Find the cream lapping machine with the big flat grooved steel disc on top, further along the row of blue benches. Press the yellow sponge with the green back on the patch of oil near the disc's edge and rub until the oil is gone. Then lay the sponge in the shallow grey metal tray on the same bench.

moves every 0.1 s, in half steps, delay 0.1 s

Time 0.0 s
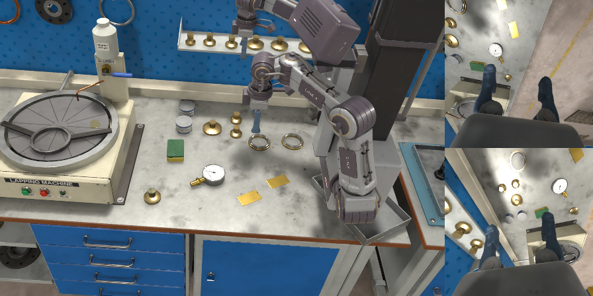C544 R529698572500600500497500400072e585662561 L536702485500600500497500400072e586659443

hold
E492500
E472500
E443500
E410499
E380499
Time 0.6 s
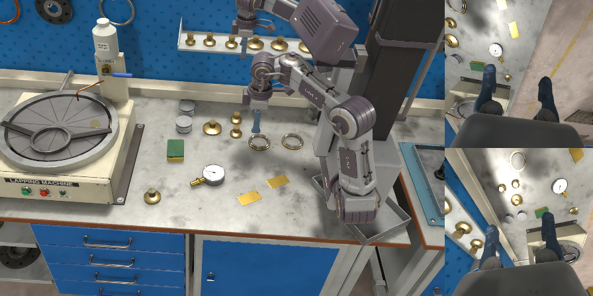C544 R529698572500600500496500400072e585662561 L536702485500600500497500400072e586659443

E357499
E343499
E339499
E345499
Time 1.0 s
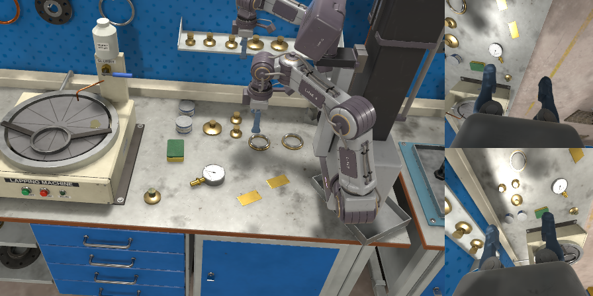C544 R529698572500600500496500400072e585662561 L536702485500600500497500400072e586659443

E361499
E385499
E416499
hold
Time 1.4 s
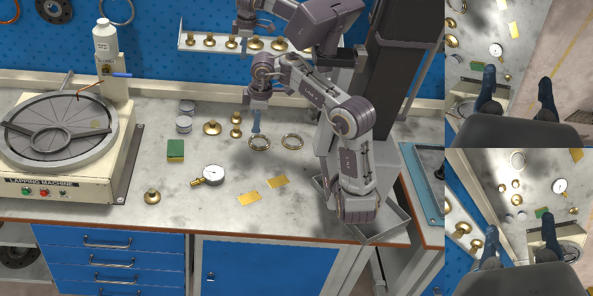C544 R529698572500600500496500400072e585662561 L536702485500600500497500400072e586659443

hold
hold
hold
hold
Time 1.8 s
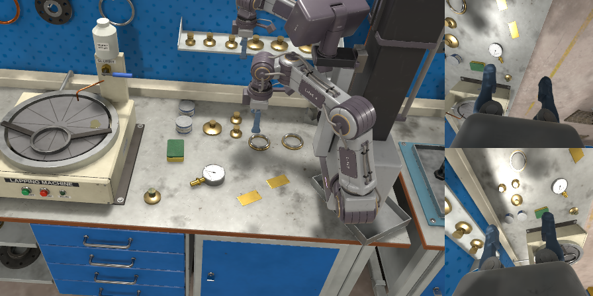C544 R529698572500600500496500400072e585662561 L536702485500600500497500400072e586659443

hold
hold
B500500501
B503499507
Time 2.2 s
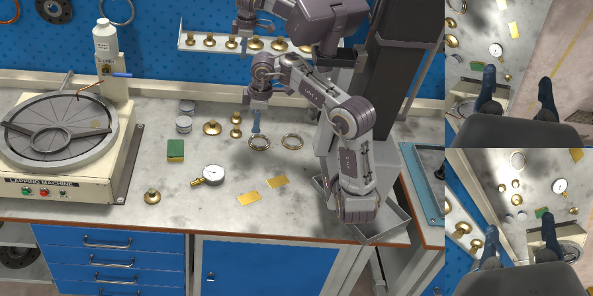C544 R529698572500600500496500400072e585662561 L536702485500600500497500400072e586659443

B508496518
B513494531
B518491542
B523490553
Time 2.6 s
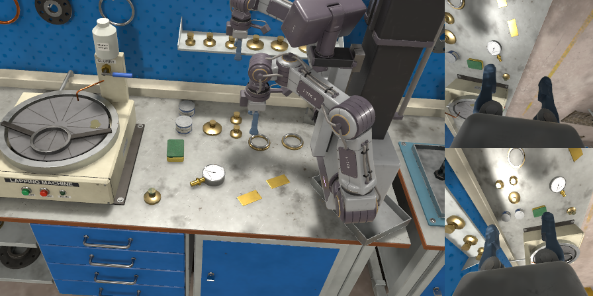C544 R523698570500600500501500400072e578662561 L533702483500600500501500400072e585659443

B527488562
B530488570
B533490575
B535491579
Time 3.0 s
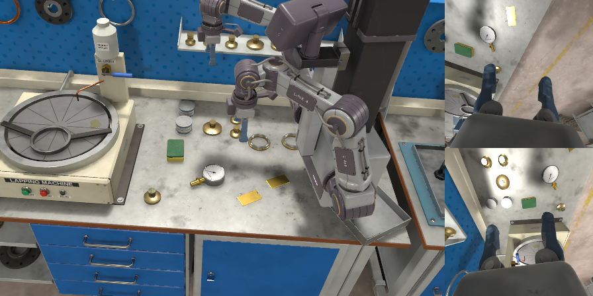C544 R502698560500600500516500401072e555662558 L525702475500600500516500401072e582659444

B536490581
B535488581
B534487578
B531487573
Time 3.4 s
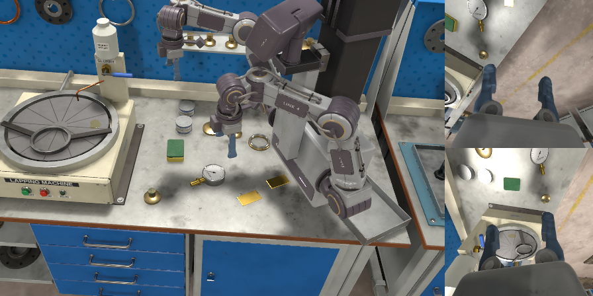C544 R469698533500600500541500409072e524662547 L514702457500600500541500409072e577659441

B528487567
B525489559
B521490550
B517492539
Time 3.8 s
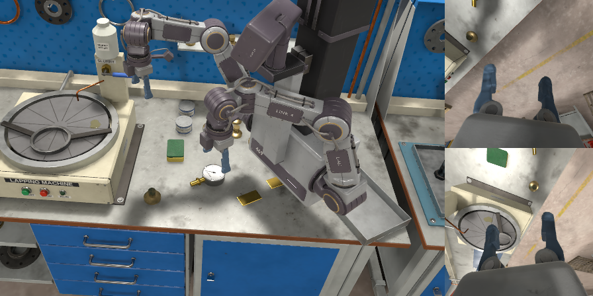C544 R450698508500600501558500418072e501662533 L508702443500600500558500419072e574659440

B512495528
B506498515
hold
hold
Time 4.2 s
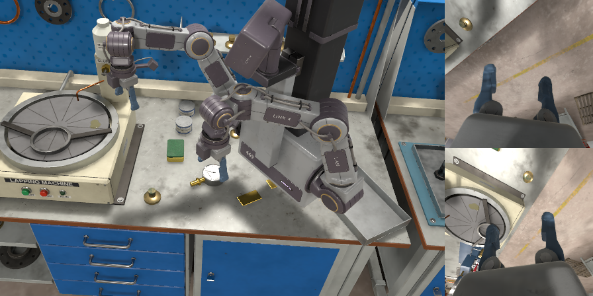C544 R443698496500600500565500424072e491662525 L507702436500600500565500424072e572659439

hold
hold
hold
hold
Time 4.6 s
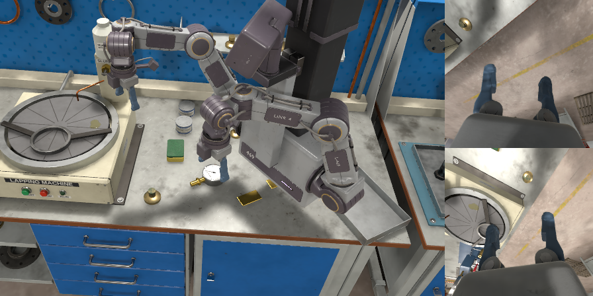C544 R443698496500600500565500424072e492662525 L507702436500600500565500424072e572659439

R502510506500496500500e508496488
R507522512500492500500e523488471
R516542524497488499500e553478429
R523554534496484500500e570480398
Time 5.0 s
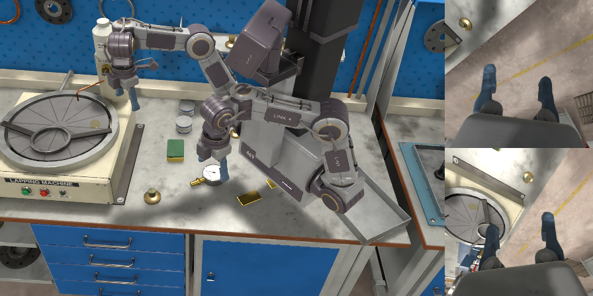C544 R443699497500600500566500425072e493662524 L507702436500600500565500424072e572659439

R528570547493478503500e576490374
R533586560490472506500e568506377
R536600572489466509500e556514395
R542612580489462509500e534520419
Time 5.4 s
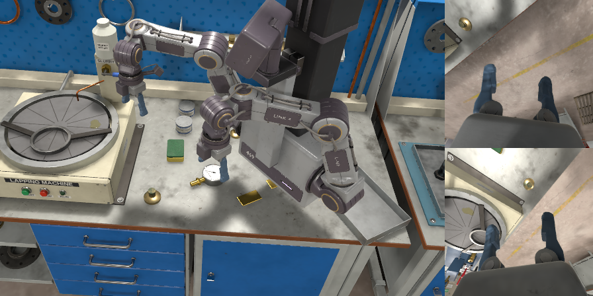C544 R447710503501600497574497433072e503660507 L507702436500600500565500424072e572659439

R543618584490460508500e507524437
R545622583492460507500
R547622582492460506500
R549624582492460506500
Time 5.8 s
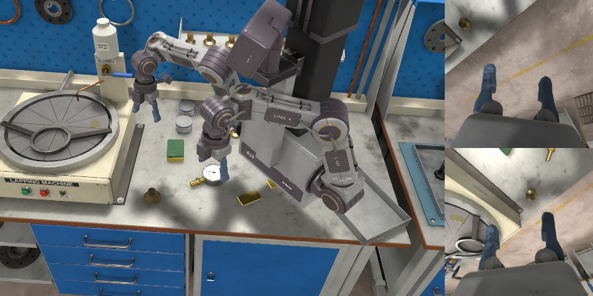C544 R453725514498600491585497447072e506663495 L507702436500600500565500424072e572659439

R549624582493460503500
R549626582493460503500
R549624582493460503500
R549624582491460504500
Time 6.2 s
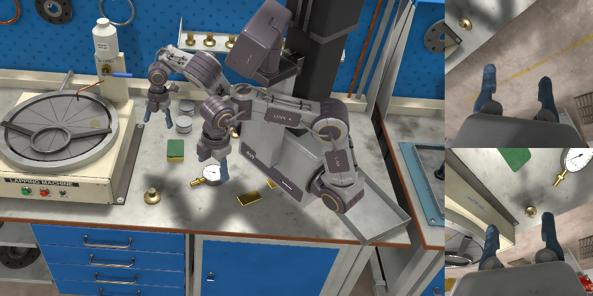C544 R460744526497599485594497467072e495667496 L507702436500600500565500424072e572659439

R550620579491462504500
R547614574493464503500
R542602565494468502500e415562598
R535586553494472502500
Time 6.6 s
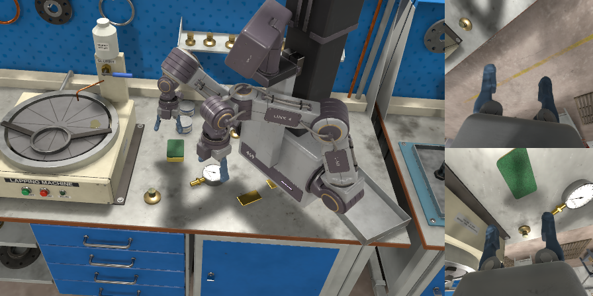C544 R467763539499598479599499488072e479673510 L507702436500600500565500424072e572659439

R527568541494478502500
R518548529496486502500
R512530519498492501500
hold
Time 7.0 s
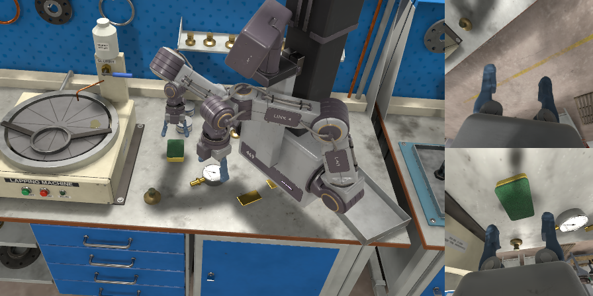C544 R472777548501597476600500504072e470681522 L507702436500600500565500424072e572658439

R503506503500498500500
hold
hold
hold
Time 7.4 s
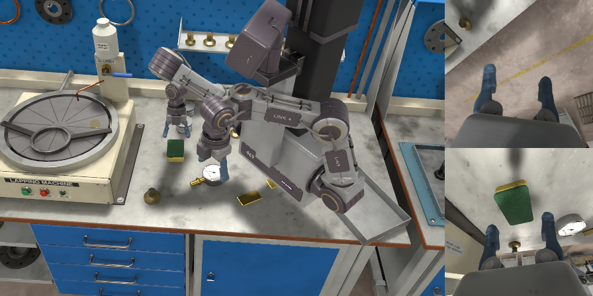C544 R473779549501597475600500506072e469682524 L507702436500600500565500424072e572658439

R498508496
R498520494
R494542490
R492558486
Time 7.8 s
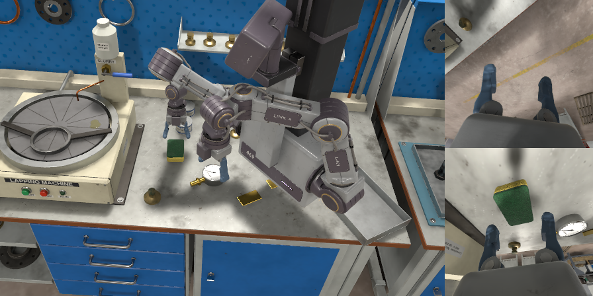C544 R473780548501597475600500506072e468683524 L507702436500600500565500424072e572658439

R493566483
R498562484
R501550487
R501538491
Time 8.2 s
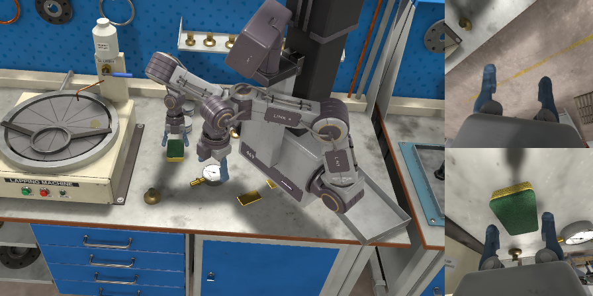C544 R472788547502597475600500506072e465689527 L507702436500600500565500424072e572658439

R500522494
R498512496
R499504498500500500500
hold
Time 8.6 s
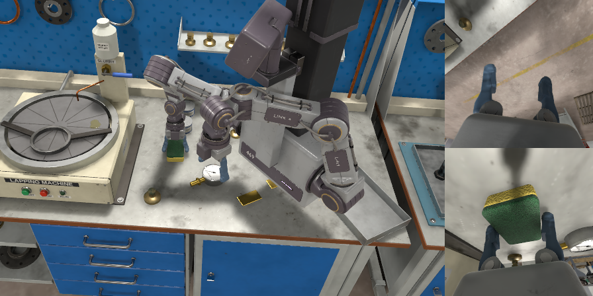C544 R472794545501597475600500506072e463692529 L507702436500600500565500424072e572658439

hold
R500500500500500500474
hold
hold
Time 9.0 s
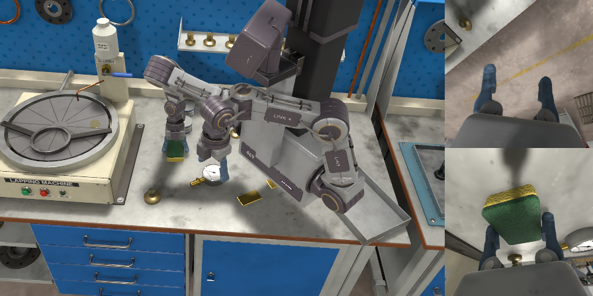C544 R472795545501597475600500506072e463692529 L507702436500600500565500424072e572658439

hold
hold
hold
hold
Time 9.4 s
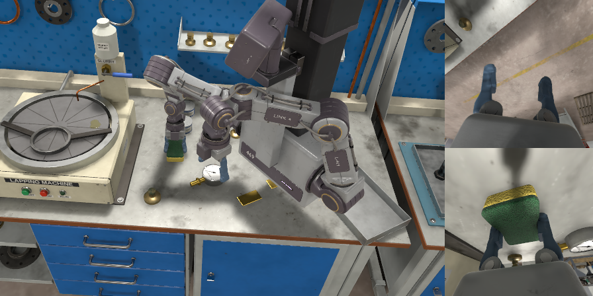C544 R472795545501597475600500506053e463692529 L507702436500600500565500424072e572658439

R502502499500500500497
hold
hold
hold
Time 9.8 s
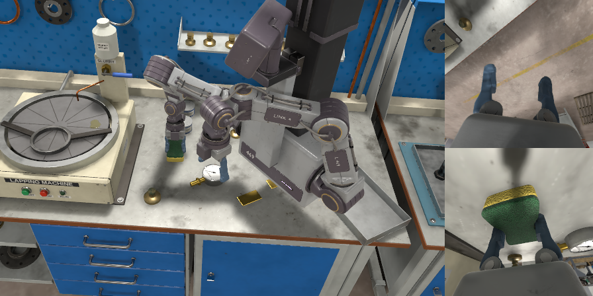C544 R472795545501597475600500506047e463692529 L507702436500600500565500424072e572658439

hold
hold
hold
hold
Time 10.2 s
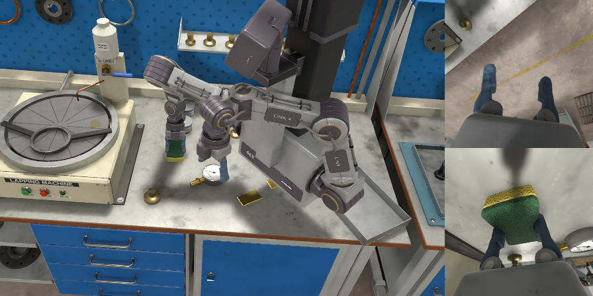C544 R472795545501597475600500506046e463692529 L507702436500600500565500424072e572658439

R500490500
R500476500
R498448501
R492420501500502500500
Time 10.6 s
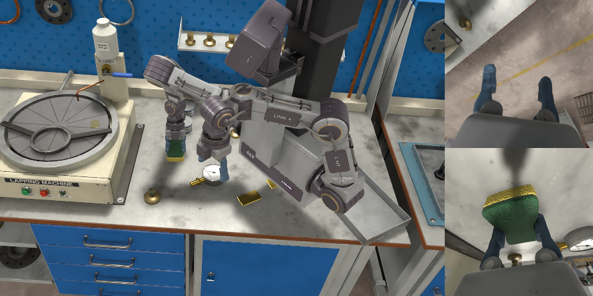C544 R472793545501597475600500506046e464691528 L507702436500600500565500424072e572658439

R471398499500512500500
R447386498500524500500
R423388497499536498500
R406394497499544498500
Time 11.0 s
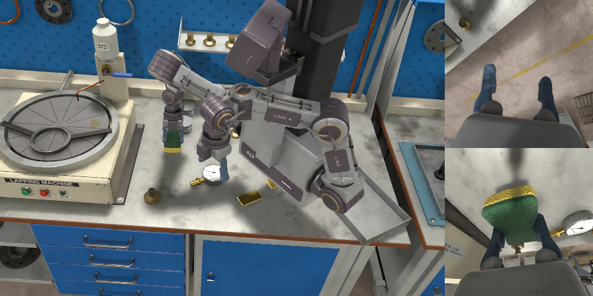C544 R469780545500597476600500501046e469681521 L507702436500600500565500424072e572658439

R394400496497548499500
R390404495498552501500
R390406495500552500500
R390408495500552500500
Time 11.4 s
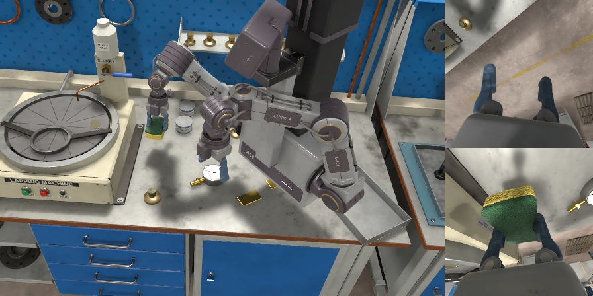C544 R456766544496597476598499480046e477673518 L507702436500600500565500424072e572658439

R394416496500552500500
R398426494501552502500
R404440492501552502500
R409452490499552503500
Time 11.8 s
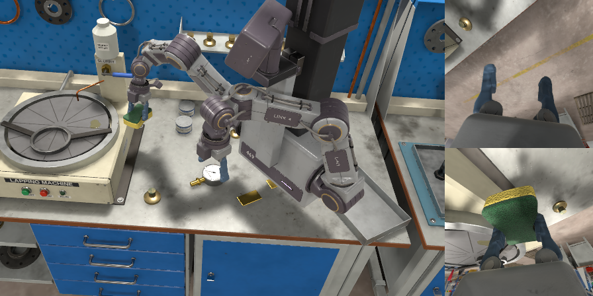C544 R437750544489597479587499451046e482668521 L507702436500600500565500424072e572658439

R413464488498552501500
R417472488498552501500
R419478488500552500500
R419484488501552502500
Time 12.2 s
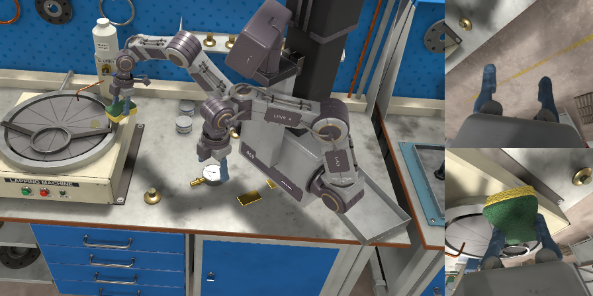C544 R423744542483597482570499428046e482669524 L507702436500600500565500424072e572658439

R416494485501552502500
R414504485501550502500
R419516486499544503500
R430526488499534503500
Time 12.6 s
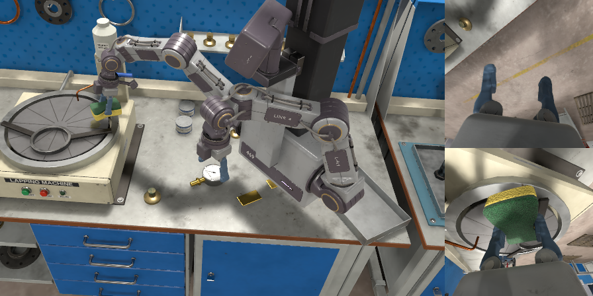C544 R410742540479597488547499412046e478672526 L507702436500600500565500424072e572658439

R447528492499524503500
R465524495500514500500
R480516498500508500500
hold
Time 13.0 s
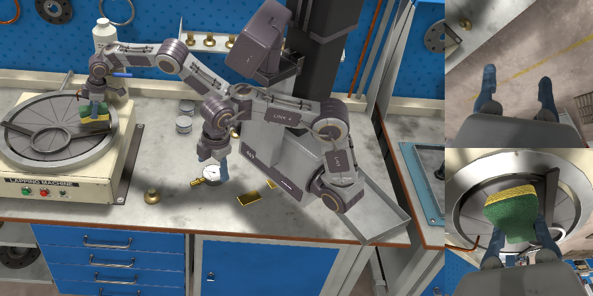C544 R401745538477597491533499406046e473678528 L507702436500600500565500424072e572658439

hold
hold
hold
R500506500501500502500
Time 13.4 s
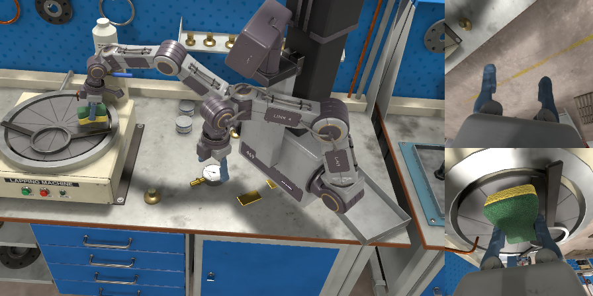C544 R400746538477597492531499405046e472679528 L507702436500600500565500424072e572658439

R500514500
R501524502
R501532502
R501530502
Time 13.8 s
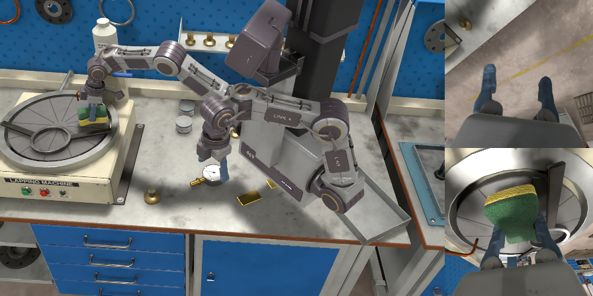C544 R400748538476597492531500405046e471679527 L507702436500600500565500424072e572658439

R500526500502500499500
R500518500
R500512500
R500508500
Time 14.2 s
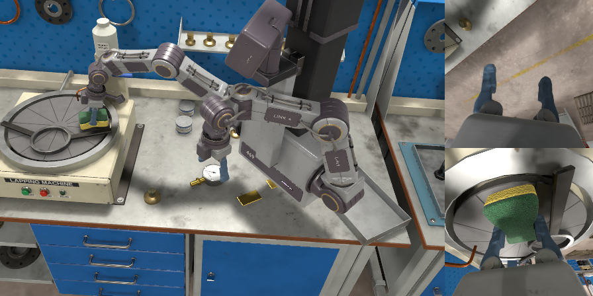C544 R400752538476597492531500405046e470681527 L507702436500600500565500424072e572658439

R500506500
R500506500
R500506500
R500506500
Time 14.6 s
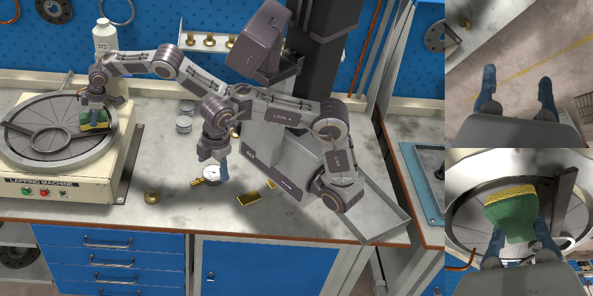C544 R400754538476597493531500405046e470681526 L507702436500600500565500424072e572658439

R497508499
R487510495
R475510491
R462508487
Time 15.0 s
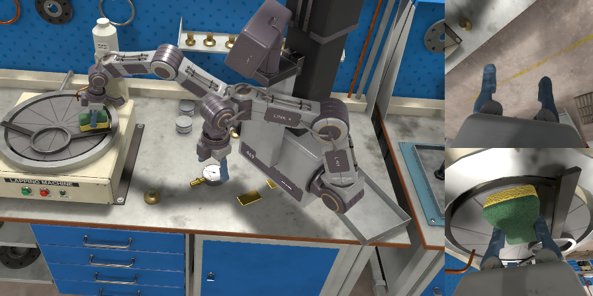C544 R399755538476597493531501405046e469682526 L507702436500600500565500424072e572658439

R460506486
R482504494
R511504506
R534502521
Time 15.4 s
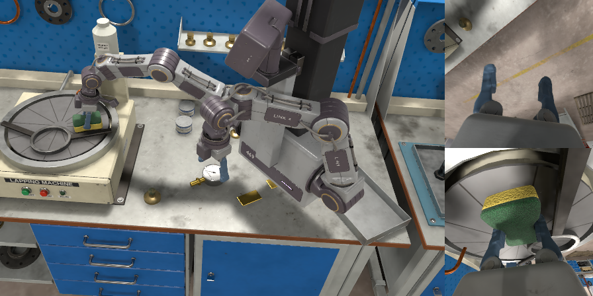C544 R394755537477597493531500405046e466686528 L507702436500600500565500424072e572658439

R544502534
R529502540
R505504543
R473504544
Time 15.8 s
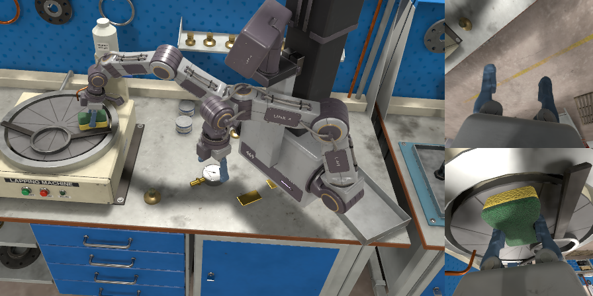C544 R399755540476597493532501405046e469682528 L507702436500600500565500424072e572658439

R454502545
R450502531
R462502513
R492502490
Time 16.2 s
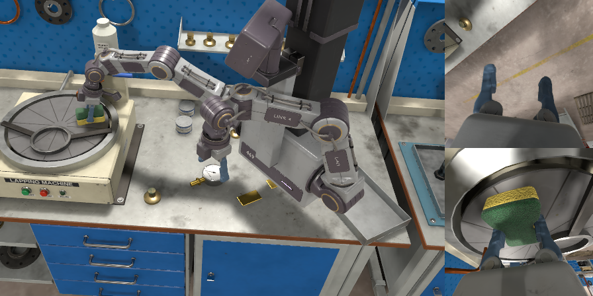C544 R394755546477597492532500405046e466688534 L507702436500600500565500424072e572658439

R519502473
R543502467
R554504467
R536504461
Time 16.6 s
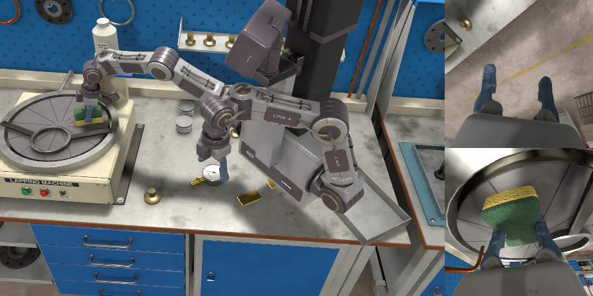C544 R394755544476597493532501405046e466687532 L507702437500600500565500424072e572658439

R506502452
R476502447
R462502451
R481502469
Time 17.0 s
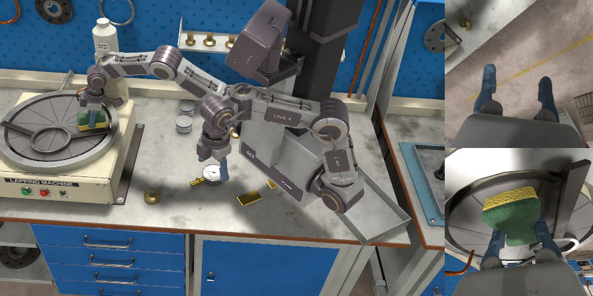C544 R397755538476597493531501405046e468683527 L507702437500600500565500424072e572658439

R511502489
R536502505
R543502510
R519502505
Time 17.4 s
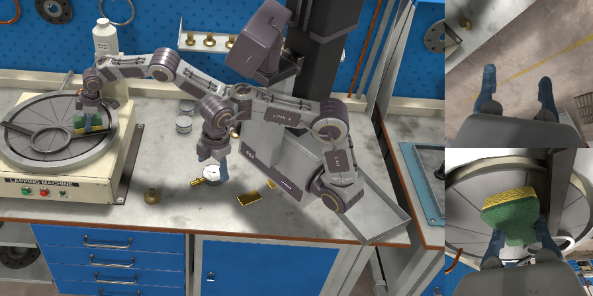C544 R396755534476597493531501405046e468683525 L507702436500600500565500424072e572658439

R488502496
R475494493
R480484493
R490462496
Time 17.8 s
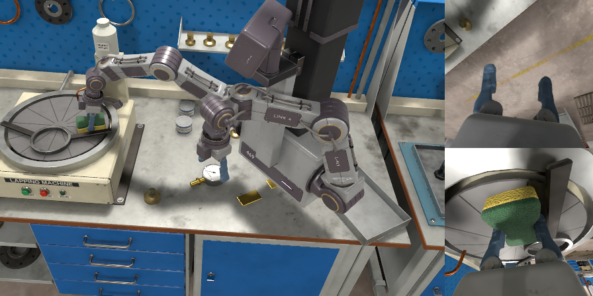C544 R398755535476597493531501405046e468683525 L507702436500600500565500424072e572658439

R496440495
R494418490
R491408482
R486414476
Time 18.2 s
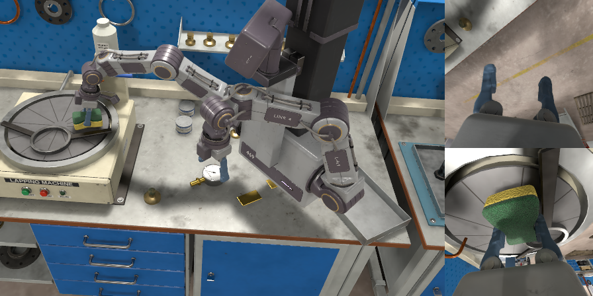C544 R396747534476597493531500405046e470681526 L507702436500600500565500424072e572658439

R485426474
R486446477
R491464482
R494480490
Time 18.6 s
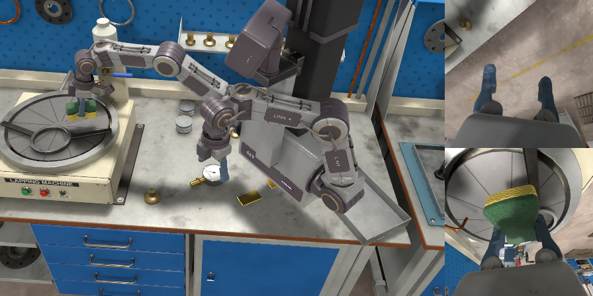C544 R394735530476597493531501405046e471680527 L507702436500600500565500424072e572658439

hold
hold
hold
hold
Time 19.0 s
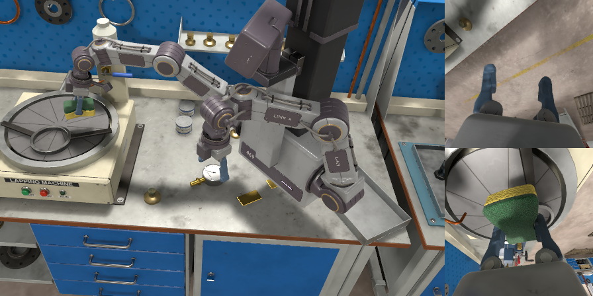C544 R393733529476597493531500405046e471680528 L507702436500600500565500424072e572658439

B499502498
B497506494
R502500499 B494512489
B492519483
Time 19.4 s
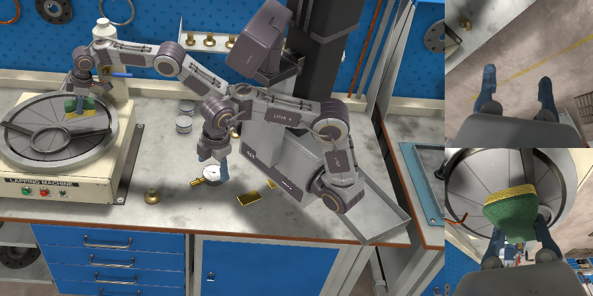C544 R394732529476597493531500405046e472680528 L507702436500600500565500424072e573658439

B489526476
B486533470
B484539465
B482545460
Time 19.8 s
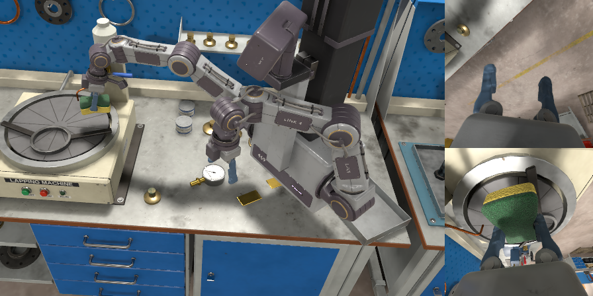C544 R407732535476597494525500403046e485680529 L514702435500600500559500420072e579658434

B480550455
B478554451
B477558447
B476562444
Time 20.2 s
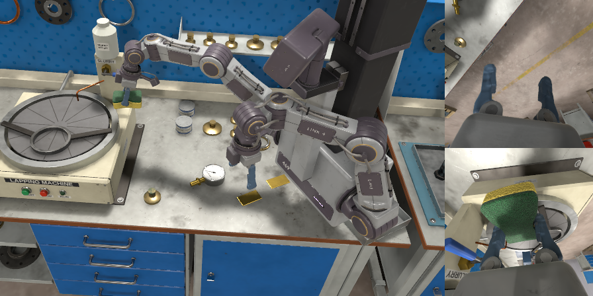C544 R430732543475597497514500401046e510680529 L525702432500600500550500414072e592658422

B475565441
B474568439
B473569438
B473570437
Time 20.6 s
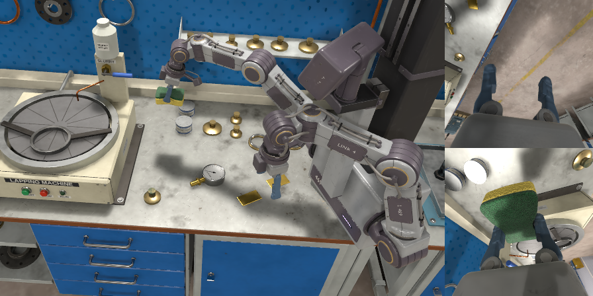C544 R471732552475597502495500400046e542680523 L543702425500600500533500406072e605658404

B473570436
B473570436
B473569438
B474567440
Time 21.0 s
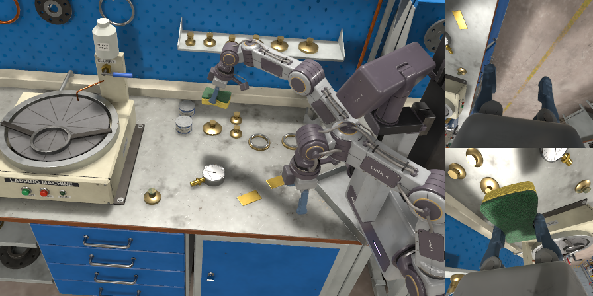C544 R506733553476597505479500402046e577680511 L558702416500600500518500402072e617658383

B475565442
B476562444
B477558448
B479553452
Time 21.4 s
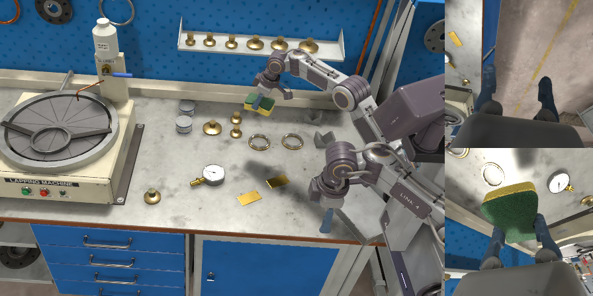C544 R544733547477597510462500407046e606680494 L571702403500600500500500400072e623658361

B480548456
B482543461
B485537466
B487531472
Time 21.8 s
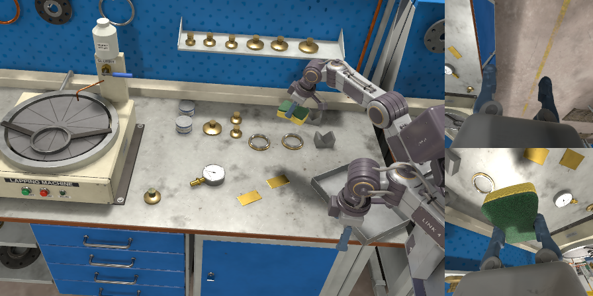C544 R576733537479597513449500414046e626680478 L581702391500600500485500401072e626658344

B489525477
B492518483
B495511489
hold
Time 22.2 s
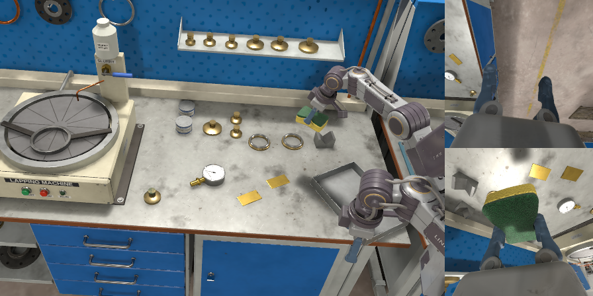C544 R590733531480597514443500418046e636680468 L585702384500600500478500402072e626658334

hold
hold
R505506495 B500500500
R516514487
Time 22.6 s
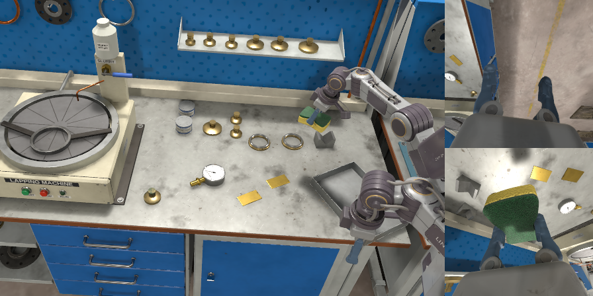C544 R592733530480597515442500418046e637680468 L585702384500600500478500403072e626658334

R531526475
R549540463
R567556449
R582568438
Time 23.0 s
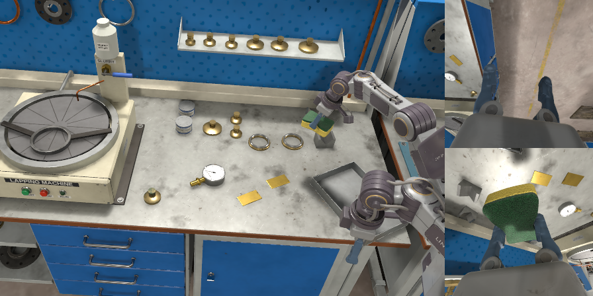C544 R595736527480597515442501418046e637676464 L585702384500600500478500403072e626658333

R591574432
R596576429
R597578428
R595580427
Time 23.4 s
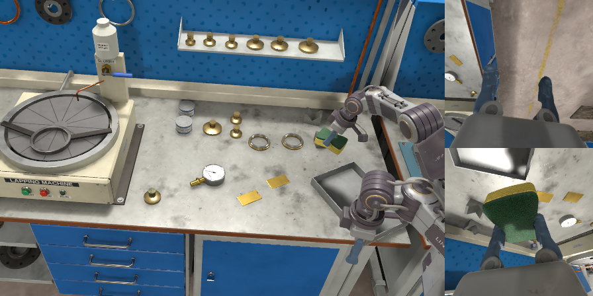C544 R608747518480597515442501418046e636670455 L585702384500600500478500403072e626658334

R595580427
R595580427
R595580427
R592584428
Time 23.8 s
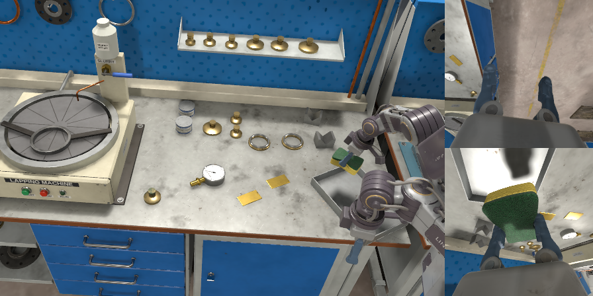C544 R623759506479597515442500418046e635668451 L585702384500600500478500403072e626658333

R579594440
R562606452
R539608469
R521604483
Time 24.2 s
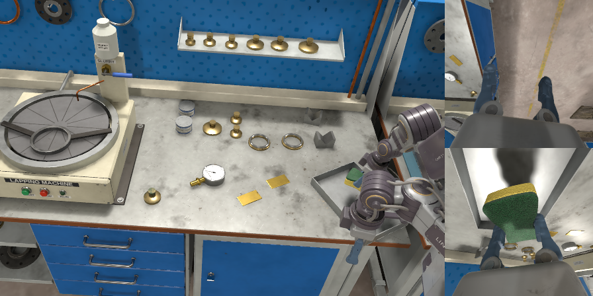C544 R636774497480597515442500418046e635672457 L585702384500600500478500403072e626658333

R510588492
R505572497
R502552500
R500536500
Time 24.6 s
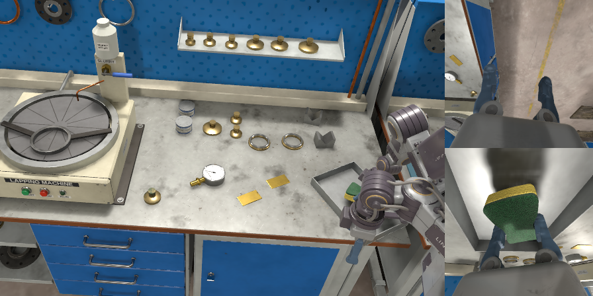C544 R639789494480597514443500418046e635681467 L585702384500600500478500403072e626658333

R500520500
hold
hold
R500502500
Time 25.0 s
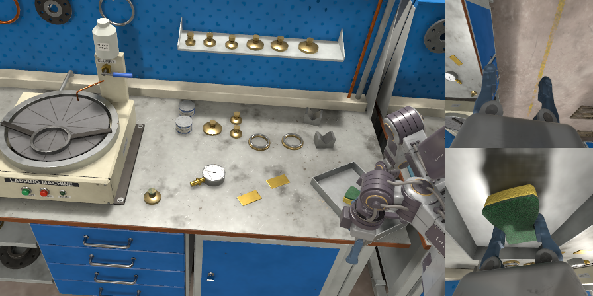C544 R639793494480597515443501418046e634685470 L585702384500600500478500403072e626658333

hold
hold
R500500500500500502526
hold
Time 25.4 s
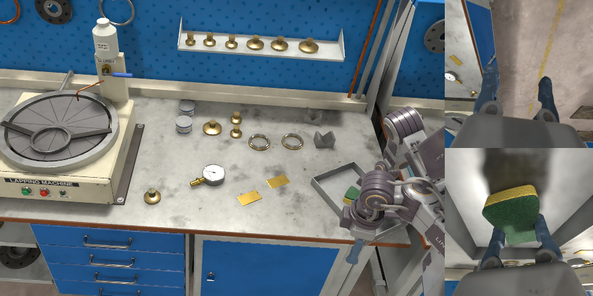C544 R639794494480597515443501418046e634685470 L585702384500600500478500403072e626658333

hold
hold
hold
hold
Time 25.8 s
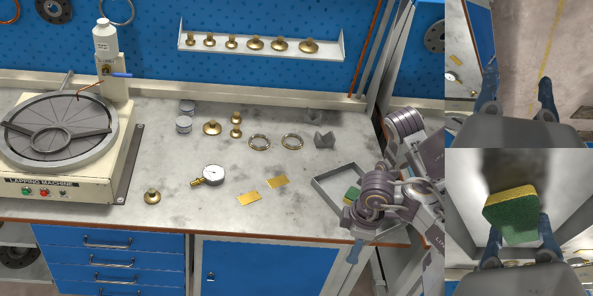C544 R639794494479597514443500418058e635685470 L585702384500600500478500403072e626658333

hold
hold
R500496500
R500488500
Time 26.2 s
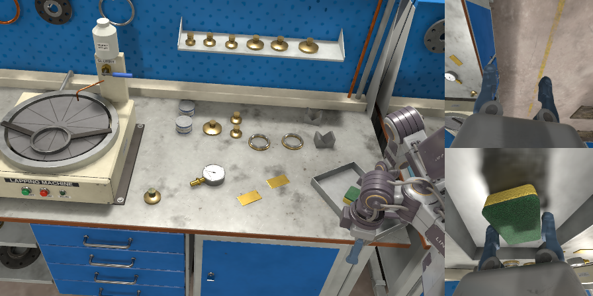C544 R639794494479597514443500418072e635685470 L585702384500600500478500403072e626658333

R500468500
R500446500
R499422504
R498402508
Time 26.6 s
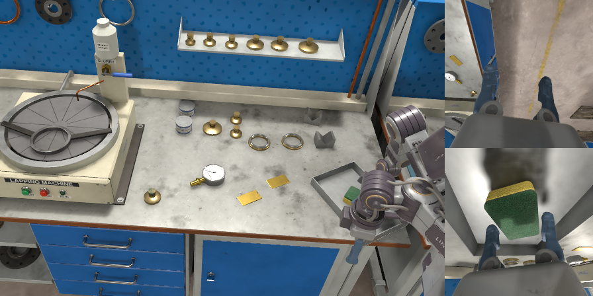C544 R639790494479597514443500418072e635682468 L585702384500600500478500403072e626658333

R496394509
R495400511
R497418512
R498440510
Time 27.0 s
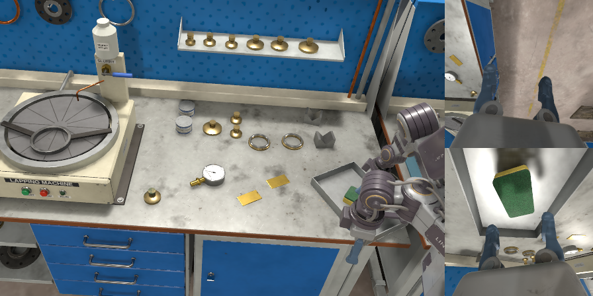C544 R639776495479597515443500418072e636671457 L585702384500600500478500403072e626658333

R498462508
R499480504
hold
hold
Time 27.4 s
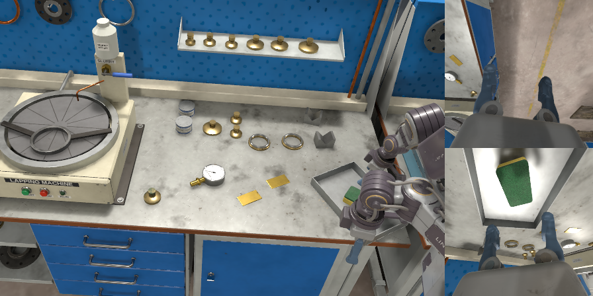C544 R638767497479597514442500418072e637668452 L585702384500600500478500403072e626658333

hold
hold
hold
hold
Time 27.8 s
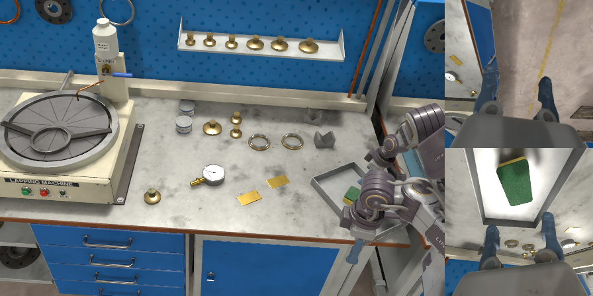C544 R638766497479597514442500418072e637667452 L585702384500600500478500403072e626658333

hold
hold
hold
hold
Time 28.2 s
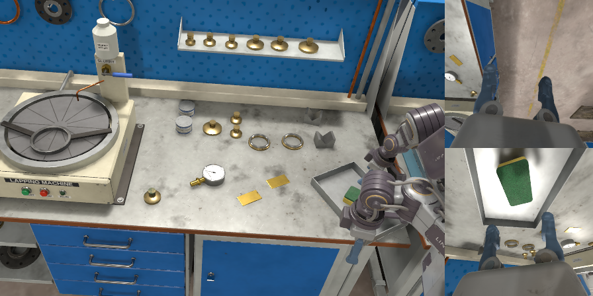C544 R638766497479597514442500418072e637667452 L585702384500600500478500403072e626658333

hold
hold
hold
hold
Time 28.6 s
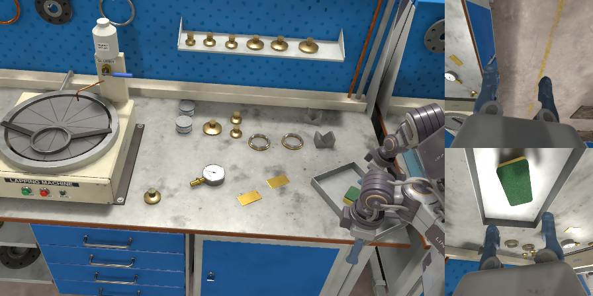C544 R638766497479597514442500418072e637667452 L585702384500600500478500403072e626658333

hold
hold
hold
hold
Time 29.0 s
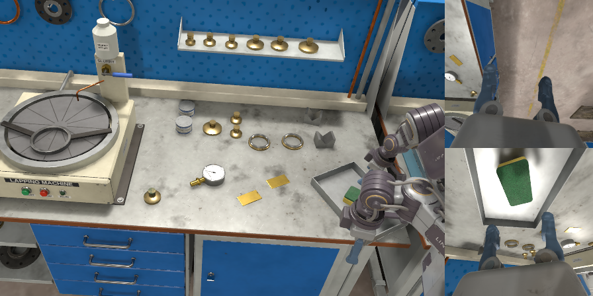C544 R638766497479597514442500418072e637667452 L585702384500600500478500403072e626658333

done
